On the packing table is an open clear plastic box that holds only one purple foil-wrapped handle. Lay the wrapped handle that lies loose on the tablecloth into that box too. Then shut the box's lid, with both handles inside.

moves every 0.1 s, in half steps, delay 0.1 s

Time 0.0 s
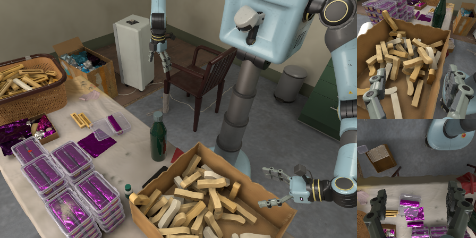C543 R484657513500600500573500432104e487576589 L579670350419550532538502593104e663626401

hold
R488500493499494502500
R473500479498486503493 L500498500
R453502462496476507500 L497496501
R435502449495466509489 L497494501
R420504435493458512500 L496494500
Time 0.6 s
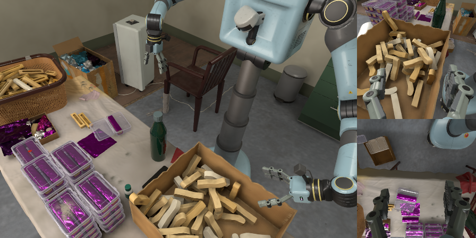C543 R477657507497600497581501441095e495594588 L579669350419550532538502593104e663626401

R413504428493454515494 L494494499
R409504426495452516500 L494494499
R409502426497452517495 L493492500
R409502426496452518500 L493490500
R407502427497452520494 L491490499
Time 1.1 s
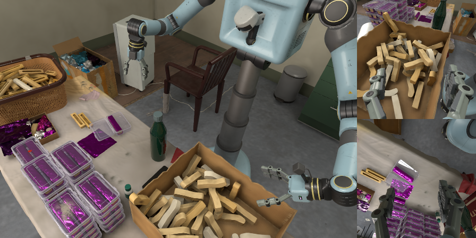C543 R454658489489599489597509479081e500622563 L577667350419550532538502593104e662626400

R407502427497454520500 L491490499
R407502427499454521494 L490490501
R407502427498454522500 L490490501
R407500427500454523494 L493490500
R407500427502454524500 L493490500
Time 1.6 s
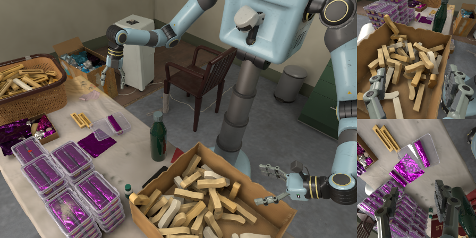C543 R433659471481597482596522516069e497627537 L575665350420550531538502593104e661626400

R408500428502454524495 L493490500
R408500428502454524500 L493492500
R408500428503456525495 L493492500
R411500431505458526500 L495492501
R418500438503462525500 L496494500
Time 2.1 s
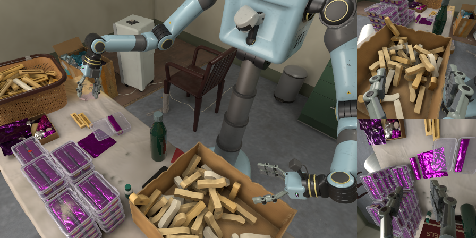C543 R409659452472592474576538553054e489619514 L573663350419550532538502593104e660626399

R434498450504470521500 L497496501
R449498464502478515500 L497496501
R470498480503488511500
R485498493500496507497
hold
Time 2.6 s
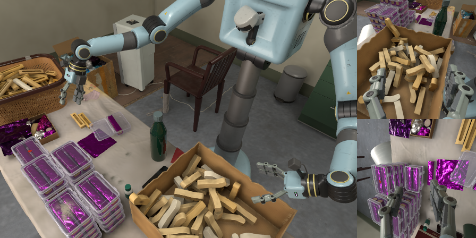C543 R394660440466589469554545571054e482604499 L572662349419550532538502593104e660626399

hold
R501498503500500500500
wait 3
R500500500
hold
R500502500 L502498501
R500506500e500508500 Le505506499
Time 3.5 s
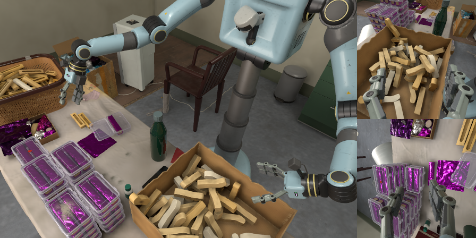C543 R394660440465588469553546571051e482604499 L572662349419550532538502593104e660626399

R500512500e500514500
R502516501e500522500 Le507514497
R500520500e499524502 L498496499e508516495
R501526503e500528500 Le510520495
R499530502e500532500 Le513522494
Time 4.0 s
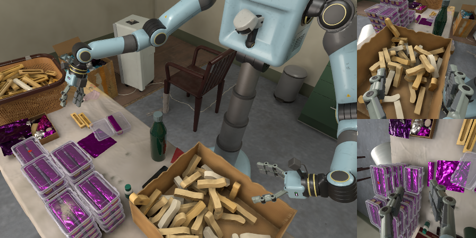C543 R394663440465588469553546571051e482608499 L572662349420550532538502593104e661629399

R500534500e500536500 Le514524492
R502538501e500540500 Le515526491
R502538501e502544501 Le515526491
R500540500e500544500 Le513526489
R500544500e500544500 Le515526488
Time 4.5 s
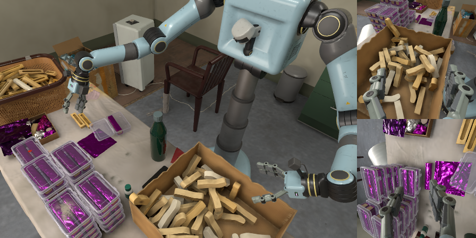C543 R394673440465588469553546571051e482617500 L572662349420550532538502593104e665635396

R500544500e500544500 Le515526488
R500546500e500546500 Le513526487
R502544501e499548502 Le513526487
R502544501e499548502 Le513524487
R499542502e499546502 Le513524487
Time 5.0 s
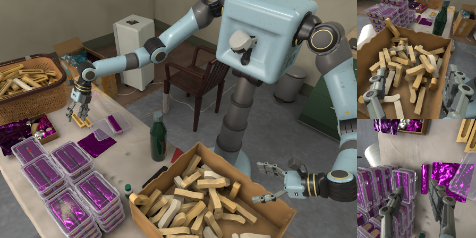C543 R394684440465588469553546571051e482629499 L572662350420550532538502593104e668642393

R499542502e499548502 Le511524486
R500538500e499550502 Le511524486
R502536501e501550503 L500500500e511522486
R502532501e499542502 Le508520486
R500526500e499534502 Le506516490
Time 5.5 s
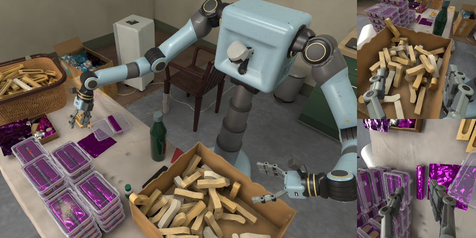C543 R394696440465588469553546571051e482642500 L572662350419550532538502593104e671648390

R500522500e500526500 Le505512491
R500518500e500522500 L502502501e504510493
R500514500e500516500 Le503508495
R500510500e500512500
hold
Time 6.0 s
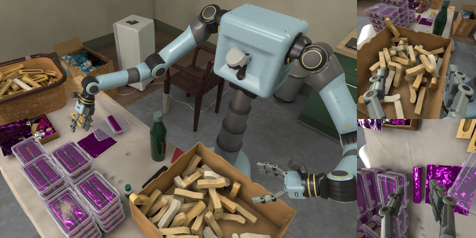C543 R394701440465588469553546571051e482649500 L572662350420550532538502593104e672651387

hold
hold
hold
R502500501 L500500500
hold
hold
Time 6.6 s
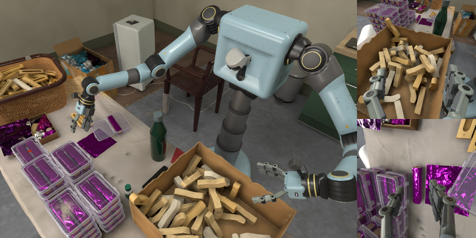C543 R394702440465588469553546571051e482650500 L572662349419550532538502593104e673651387

Re499510502 Le502504497
R499498502e498518503 Le503506495
Re498522503 L500498500e504508493
Re498520503 Le504508493
Re497522501 Le505508491
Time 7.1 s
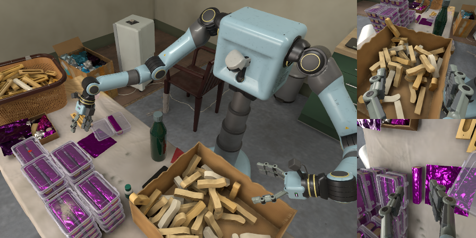C543 R394702440465588469553546571051e481653501 L572662349419550532538502593104e673653386

Re496526502 Le505510491
Re496528502 Le506512490
R500498500e496530502 Le505512489
Re495532501 Le505514489
Re495534501 Le506514487
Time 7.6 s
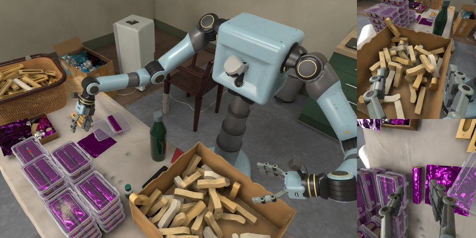C543 R394702440465588469553546571051e481660501 L572662349419550532538502593104e674655384

R500498500e493536500 L500498500e506516487
Re491536499 Le504516486
Re491536499 Le504516486
Re489536498 Le504516486
Re489536498 L500498500e504518486
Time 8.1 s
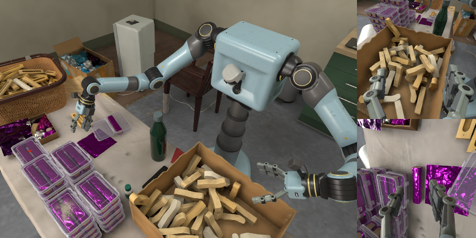C543 R394702440465588469553546571051e479669501 L572662349420550532538502593104e675660380

Re489536498 Le502518485
Re488534497 Le501518487
Re489532495 Le501518487
Re489532495 Le501520487
Re487532494 Le498520487
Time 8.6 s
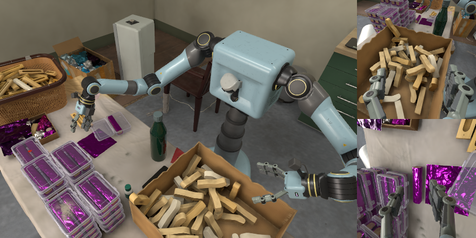C543 R394702440465588469553546571051e476678501 L572662349419550532538502593104e676665377

Re487532494 Le497522486
Re487532494 Le497522486
Re485530493 Le494524487
Re486530492 Le492526486
Re486530492 Le492528486
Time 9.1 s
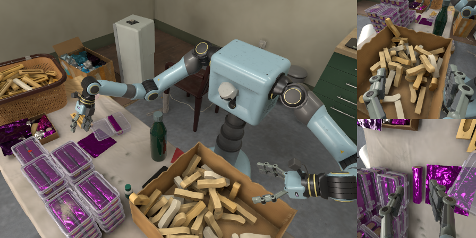C543 R394702440465588469553546571051e473686499 L572662350420550532538502593104e675670373

Re486530492 Le491530485
Re485528491 Le488530485
Re485528491 Le486532484
Re485528491 L500500500500500500500e483534482
R500500500e485528491 Le480536483
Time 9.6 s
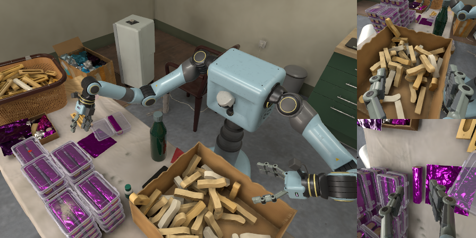C543 R394702440465588469553546571051e469694497 L572662350420550532538502593104e672678369

Re486526489 Le478536482
Re484526488 Le478536482
Re484526488 Le476536481
R500500500e487522490 Le477532484
R500500500e489516491 L497500501e479526485
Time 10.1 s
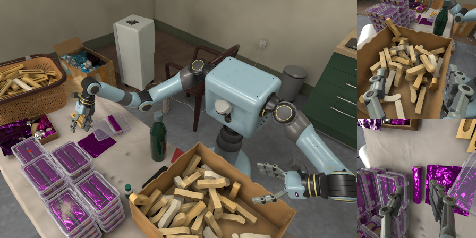C543 R394702440465588469553546571051e465701494 L572662349420550532538502593104e667687364

Re491514492 Le481524486
Re493514493 Le484520488
R500502500e493512493 L500502500e487516490
Re494510494 Le490514494
hold
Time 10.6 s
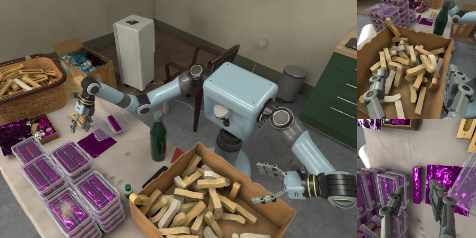C543 R394702440465588469553546571051e462705492 L572662349420550532538502593104e662693361

R500502500e497506498 Le493508496
Re497506498
R500502500 L500502500
hold
hold
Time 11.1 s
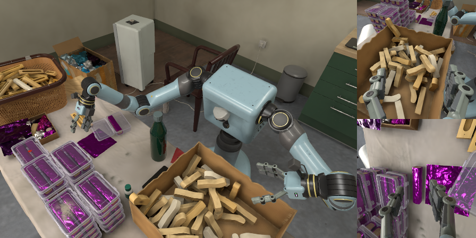C543 R394702440465588469553546571051e461706492 L572662350420550532538502593104e660695360

hold
hold
R489518495505500491500
R477534488510500483500
R467548482515500476500
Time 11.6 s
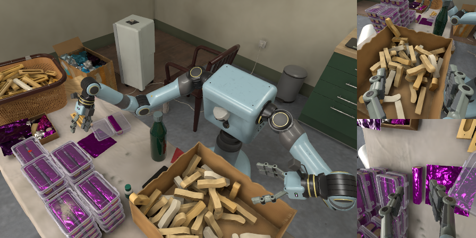C543 R393703440466589470554544571051e461705491 L572662350419550532538502593104e660695360

R466552479516500474496
R471556482513500480500
R482556484507500488495
R487554487
R490548489
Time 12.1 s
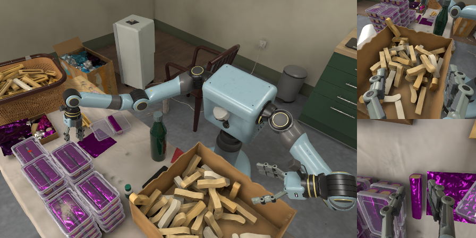C543 R385717435485597480561525576045e460688482 L572662349419550532538502593104e660695360

R494534494502500501500
R497516498
hold
R499500502
R500500500500500500478
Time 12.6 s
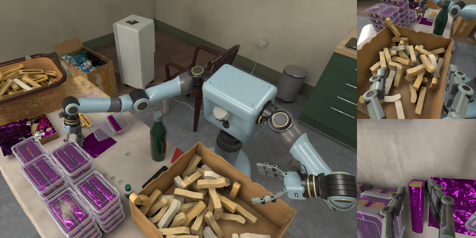C543 R384724433485597482561524576045e461687481 L572662349420550532538502593104e660695360

hold
R502498501
hold
hold
hold
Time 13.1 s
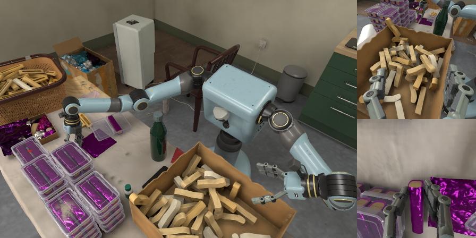C543 R384725433485597482561524576030e461688481 L572662349420550532538502593104e660695360

R500498500500500500491
R503482502
R509460505497500501500
R515444518496502507500
R522438532493502512500
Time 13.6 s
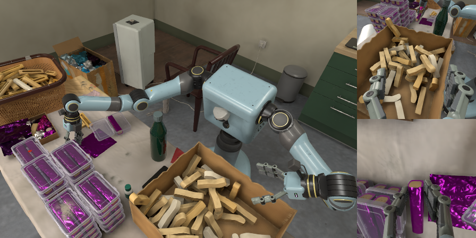C543 R385719434484597481561525575030e461688481 L572662349420550532538502593104e660695360

R528446545490500517500
R533456553486498522500
R529470548487498520500
R524480538491498515500
R515488521495500509500
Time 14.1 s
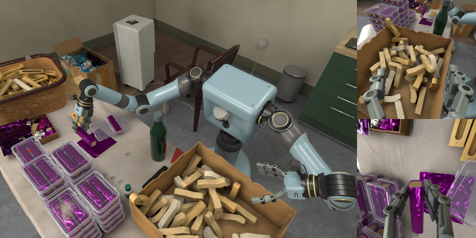C543 R392708445467590471555543572030e461707495 L572662350420550532538502592104e660695360

hold
hold
hold
L502498501
L502494501
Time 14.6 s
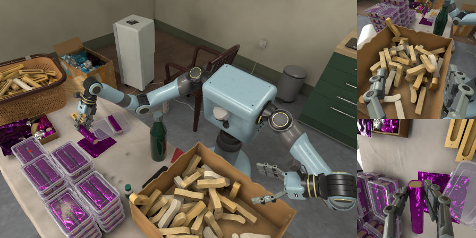C543 R393707447465589470554545571030e461710499 L572662349420550532538502593104e660695360

Re502496504 L502492501e499492502
R500500500 L499488502e499490502
L501484503e499486502
Re506492506 L502484501e497486501
Re507490507 L502480501e496484502
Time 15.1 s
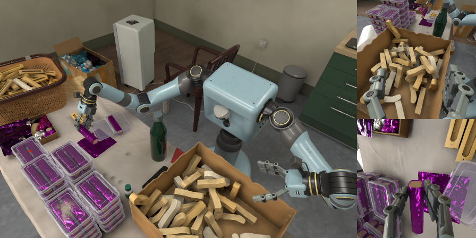C543 R393707447465589470554545571030e462708500 L572659350419550532538502593104e660693360

R501500503e509488508 L502476501e495482501
Re509486508 L502474501e493480500
Re511484509 L500472500e492478502
Re512482507 L500468500e492474502
Re514480508 L501466503e493470503
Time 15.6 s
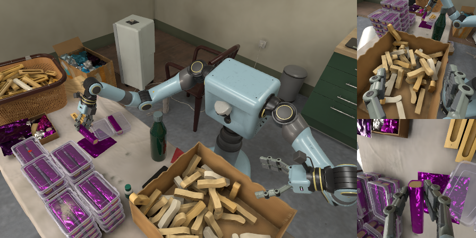C543 R393707447465589470554545571030e464705502 L572653350419550532538502593104e658688360

Re514478508 L501464503e493470503
Re514476508 L500462500e492466502
Re516476508 L500460500e491464504
Re516474508 L500458500e492462505
Re516472508 L502456501e492460505
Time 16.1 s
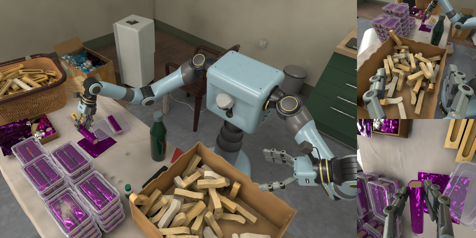C543 R393707447465589470554545571030e468699504 L572643350419550532538502593104e655679361

R502500501e516470508 L502454501e492460505
Re516470508 L500454500e492458505
Re516468508 L500452500e492456505
Re515466507 L499452502e492456505
Re516466505 L502452501e493456503
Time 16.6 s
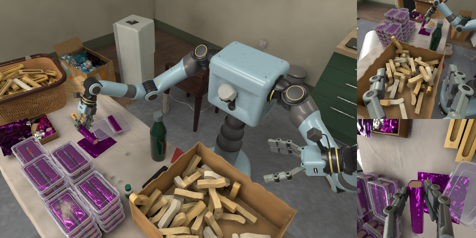C543 R393707447465589470554545571030e472691506 L572631350419550532538502592104e653668362

Re514466504 L502452501e493456503
Re514466504 L500452500e492456502
Re514464504 L500450500e491456504
Re512464503 L500450500e493454503
Re512462503 L499452502e493454503
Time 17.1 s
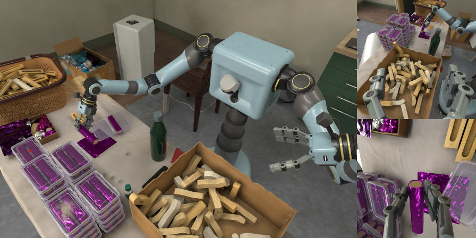C543 R393707447465589470554545571030e476682507 L572618350419550532538502593104e650657363

R502498501e512462503 L500454500e495456504
Re511462502 L502454501e498456503
Re510462499 L502456501e498456503
Re510460499 L502456501e498458503
Re508460498 L500458500e498458503
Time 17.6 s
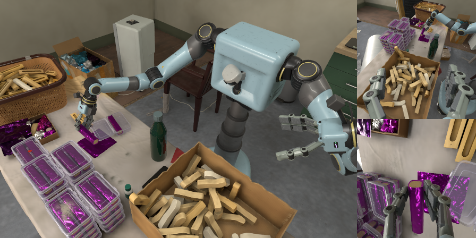C543 R393707447465589470554545571030e479671507 L572607350419550532538502593104e649645364

Re508460498 L500460500e500460504
Re507458497 L500462500e501460505
Re507462497 L500464500e501462503
R502496501e504466498 L502466501e499466502
Re504470498 L502470501e499470502
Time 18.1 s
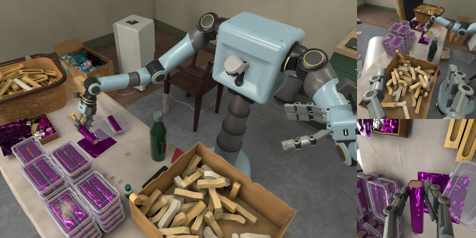C543 R393707447465589470554545571030e481661506 L572597349419550532538502592104e649634365

Re502470497 L500470500e499472502
Re502472497 L499474502e497474501
Re502476497 L501476503e499478502
Re501480498 L502480501e500482500
L502482501e500484500
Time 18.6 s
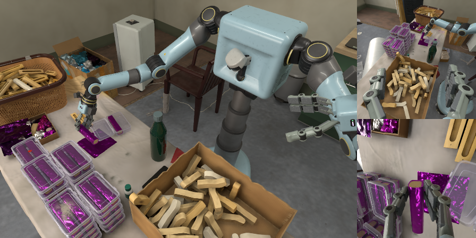C543 R393707447465589470554545571030e482653505 L572590350420550532538502593104e648627365

R500496500 L500486500e497488501
L500488500e497490501
hold
hold
hold
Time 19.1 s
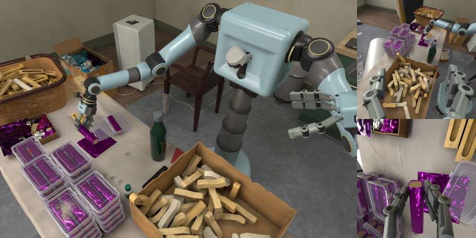C543 R393707447465589470554545571030e482650504 L572587349420550532538502593104e648624365

hold
R514494520505504496500
R527492540511508493500
R542490561516512489500
R552490572521516485500
R559490583523518481500
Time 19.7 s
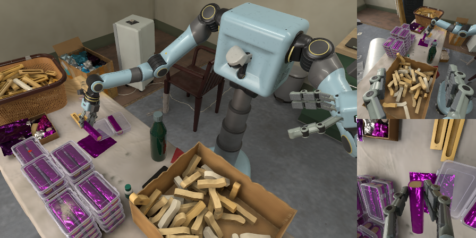C543 R397706452466591476558540571030e484655510 L572587349420550532538502593104e648624365

R561488584524520480500
R563488585524520480500
R563488585524520480500
R563498585521520480500
R559506580518518483500
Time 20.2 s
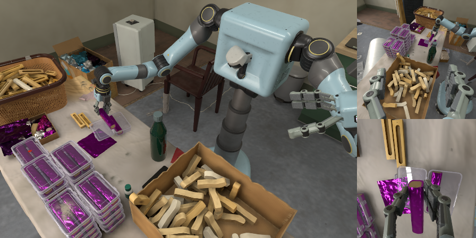C543 R412703473479598500573516566030e488661522 L572587349420550532538502593104e648624365

R548514564511514486500
R533518546505508491500
R518512525503504495500
hold
R502498501
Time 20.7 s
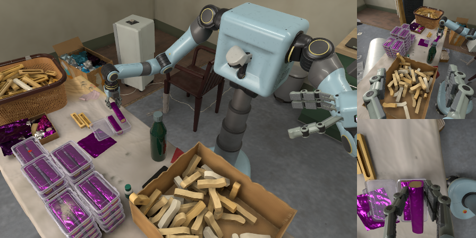C543 R424706490490599512582501558030e490664532 L572587349420550532538502593104e648624365

hold
R503502499
R507512493
R512522484
R512528484
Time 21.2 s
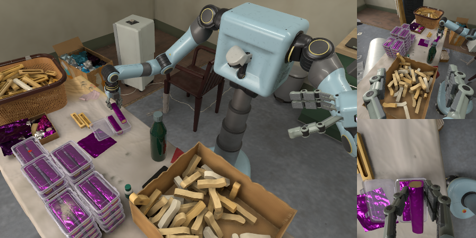C543 R425707489491599513582500557030e491664532 L572587349419550532538502593104e648624365

R508528486
R505530491
R503528495
R502526497
R499522497
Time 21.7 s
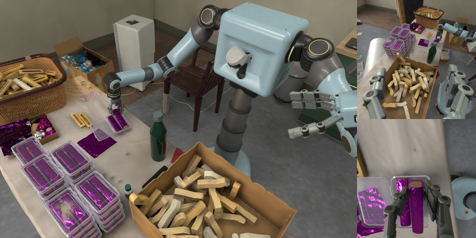C543 R427716486492599513582499557030e494667528 L572587349419550532538502593104e648624365

R498514499
R500506500498500499510
R500502500497500501507
hold
hold
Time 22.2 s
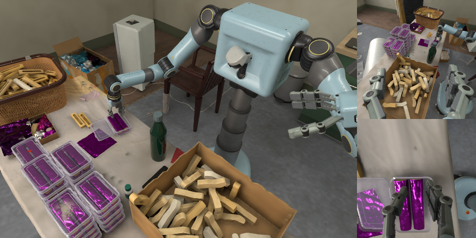C543 R427719486492599512582500558037e494667528 L572587349419550532538502593104e648624365

R500496500
R500478500
R497458493495498501497
R485456470487498502500
R472468443482498503496
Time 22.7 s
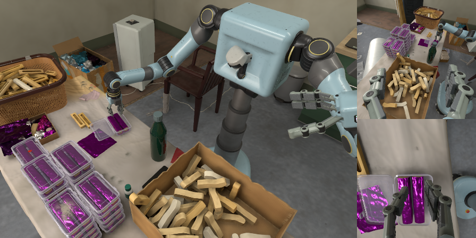C543 R426713485490599509581502558034e494667529 L572587349419550532538502593104e648624365

R462486420479498504500
R457500413478498505495
R456506410478498505500
R457506413478498505497 L501498503
R459506417478498505500
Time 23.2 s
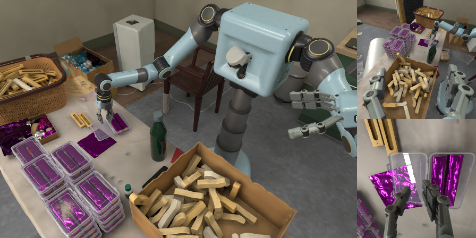C543 R416712464488599491580516558023e489661516 L572587349419550532538502593104e648624365

R463506423481500505500
R471504440484500504500
R480502460488500504500
R491502480
R497500493499500502497
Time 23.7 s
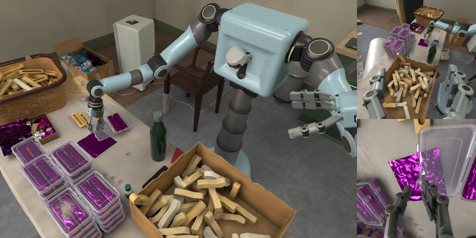C543 R408713448485596477579526555022e484652504 L572587349419550532538502593104e648624365

hold
hold
hold
hold
R500518500
R498534499498500499500
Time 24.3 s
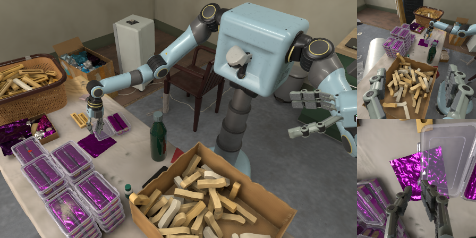C543 R408713448485596477579526555019e484652503 L572587350419550532538502593104e648624365

R498538496
R496530495
R498518496
hold
hold
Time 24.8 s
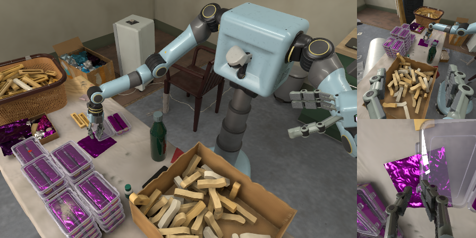C543 R407721447485596476579526555019e483648499 L572587349419550532538502593104e648624365

R500498500500500500481
hold
hold
hold
hold
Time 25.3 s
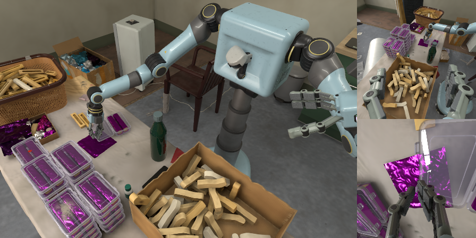C543 R407721446485596476579526555004e483648499 L572587349419550532538502593104e648624365

R501500503
R501498503
R499490502497500505500
R499480502494500510500
R504468505486500519500
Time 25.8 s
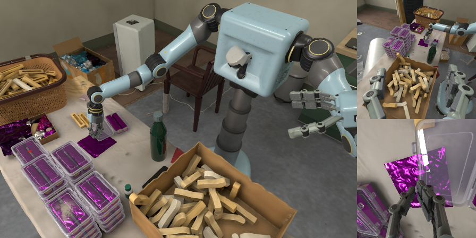C543 R407720447484596476579527555003e483649500 L572587349420550532538502593104e648624365

R509456508481500528500
R516452512478500531500
R520450513477498533500
R522458514476498532500
R522464514476500532500
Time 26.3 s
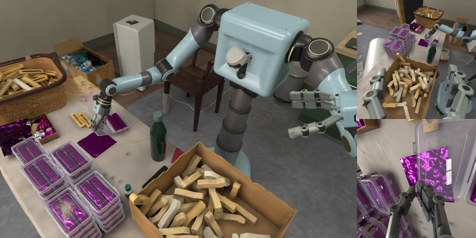C543 R410709449463585462570553549003e494666520 L572587350420550532538502592104e648624365

R521472515476500532500
R519478514478500529534
R514488508486500519500
R507494504
hold
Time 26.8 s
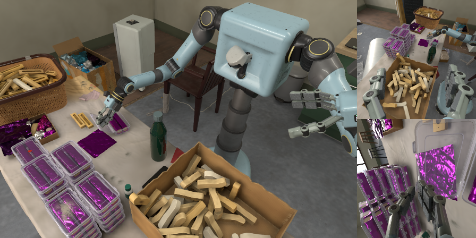C543 R415703452444564448553576537012e504673537 L572587350419550532538502592104e648624365

R500500500
R500500500
hold
hold
R497508501514500481510
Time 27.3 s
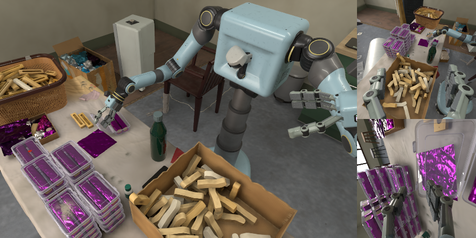C543 R415703452443564448553577537040e504673537 L572587350419550532538502593104e648624365

R496518502528500461500
R495520501536498452500
R498520503537498450500
R498516503536498449500
R499516502535500451500
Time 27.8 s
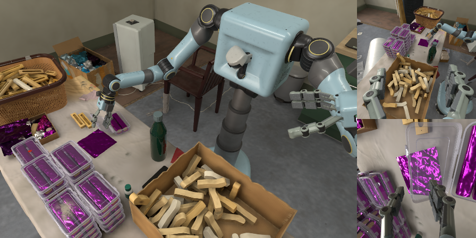C543 R414708453472590468573542553050e494667523 L572587349419550532538502593104e648624365

R499512502529500459500
R501508503523500470500
R500508504518498474500
R501504505515498479500
R513494510510500487500
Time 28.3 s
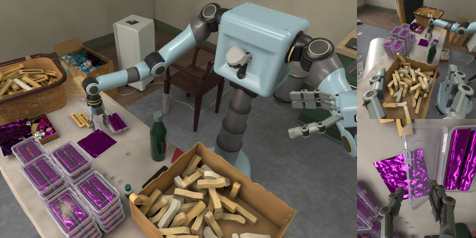C543 R413711453503599488580505559050e481647501 L572587350419550532538502593104e648624365

R525482517
R538468530
R550460540500500500500
R561466558503500495500
R563480569506500490500
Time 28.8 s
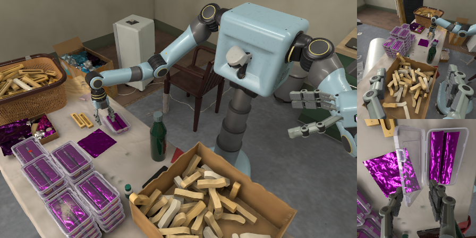C543 R420705458506599492581500559050e484653507 L572587350420550532538502593104e648624365

R553498570505500484500
R541514563503500483500
R529530553502500482500
R521540546500500484500
R510542537498502487500
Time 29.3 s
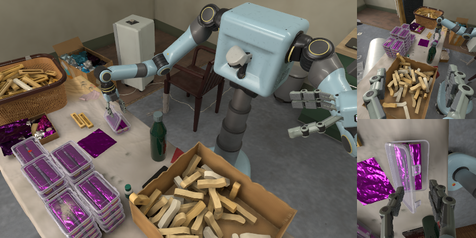C543 R433706475518598495580488559050e487660523 L572587350419550532538502593104e648624365

R502540527495502492500
R502536515
R502526508497500498460
R503502502497500498460
R501484503498500499460
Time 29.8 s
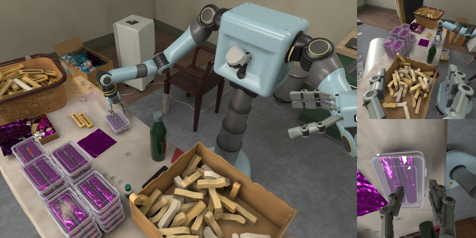C543 R434715480523597492580486559050e488661528 L572587350419550532538502593104e648624365

R499484502500500500460
R500494500500500500468
hold
hold
hold
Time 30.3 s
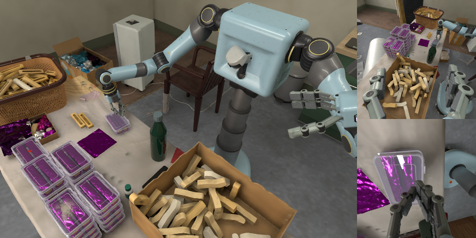C543 R434713480524597491580486559000e487661529 L572587349419550532538502593104e648624365

hold
R500508500491500506500
R501518498483500513500
R502524501482500515500
R501524503487502511500
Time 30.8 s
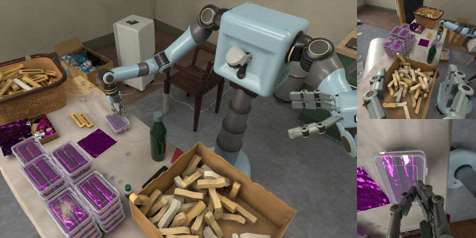C543 R434715480518597484580495559000e489662533 L572587349420550532538502593104e648624365

R502522501492502505500
R502524501
hold
R500518500
hold
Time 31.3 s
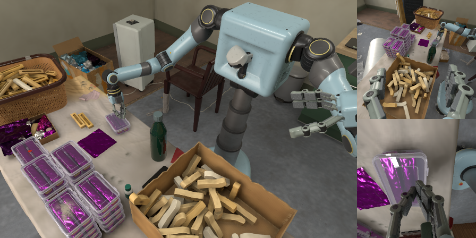C543 R434718480514597480581501559000e491664537 L573587350419550532538502593104e648624365

hold
R500490500498500499510
R499460502497500498533
R496422507491500495500
R493398515489500491540
R489394519487500490540
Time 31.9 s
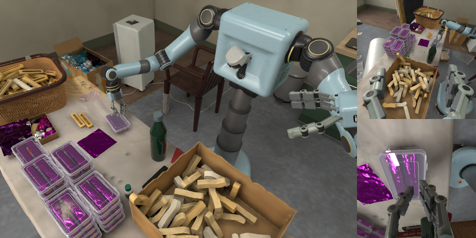C543 R433710480516596478581501559019e489662540 L572587349420550532538502593104e648624365

R485400517486500489540
R489416514486500489538
R493438512489500491500
R496466507
hold
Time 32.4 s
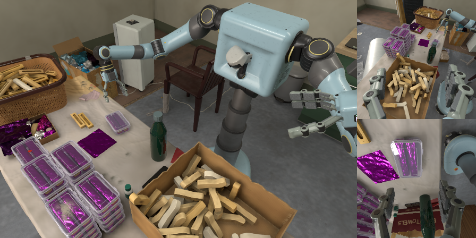C543 R431687484523591467581500559085e481651549 L572587350419550532538502593104e648624365

R500498500
hold
hold
hold
hold
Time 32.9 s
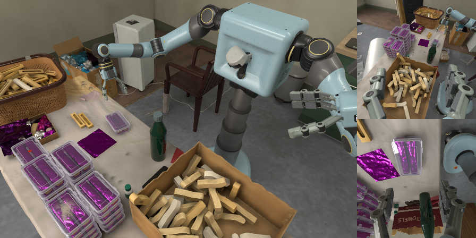C543 R431685485524591467581500559085e481650549 L572587350419550532538502593104e648624365

hold
hold
hold
hold
hold
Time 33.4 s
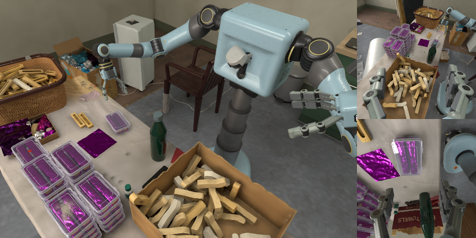C543 R431686485524591467581500559085e481650549 L572587350419550532538502593104e648624365

done
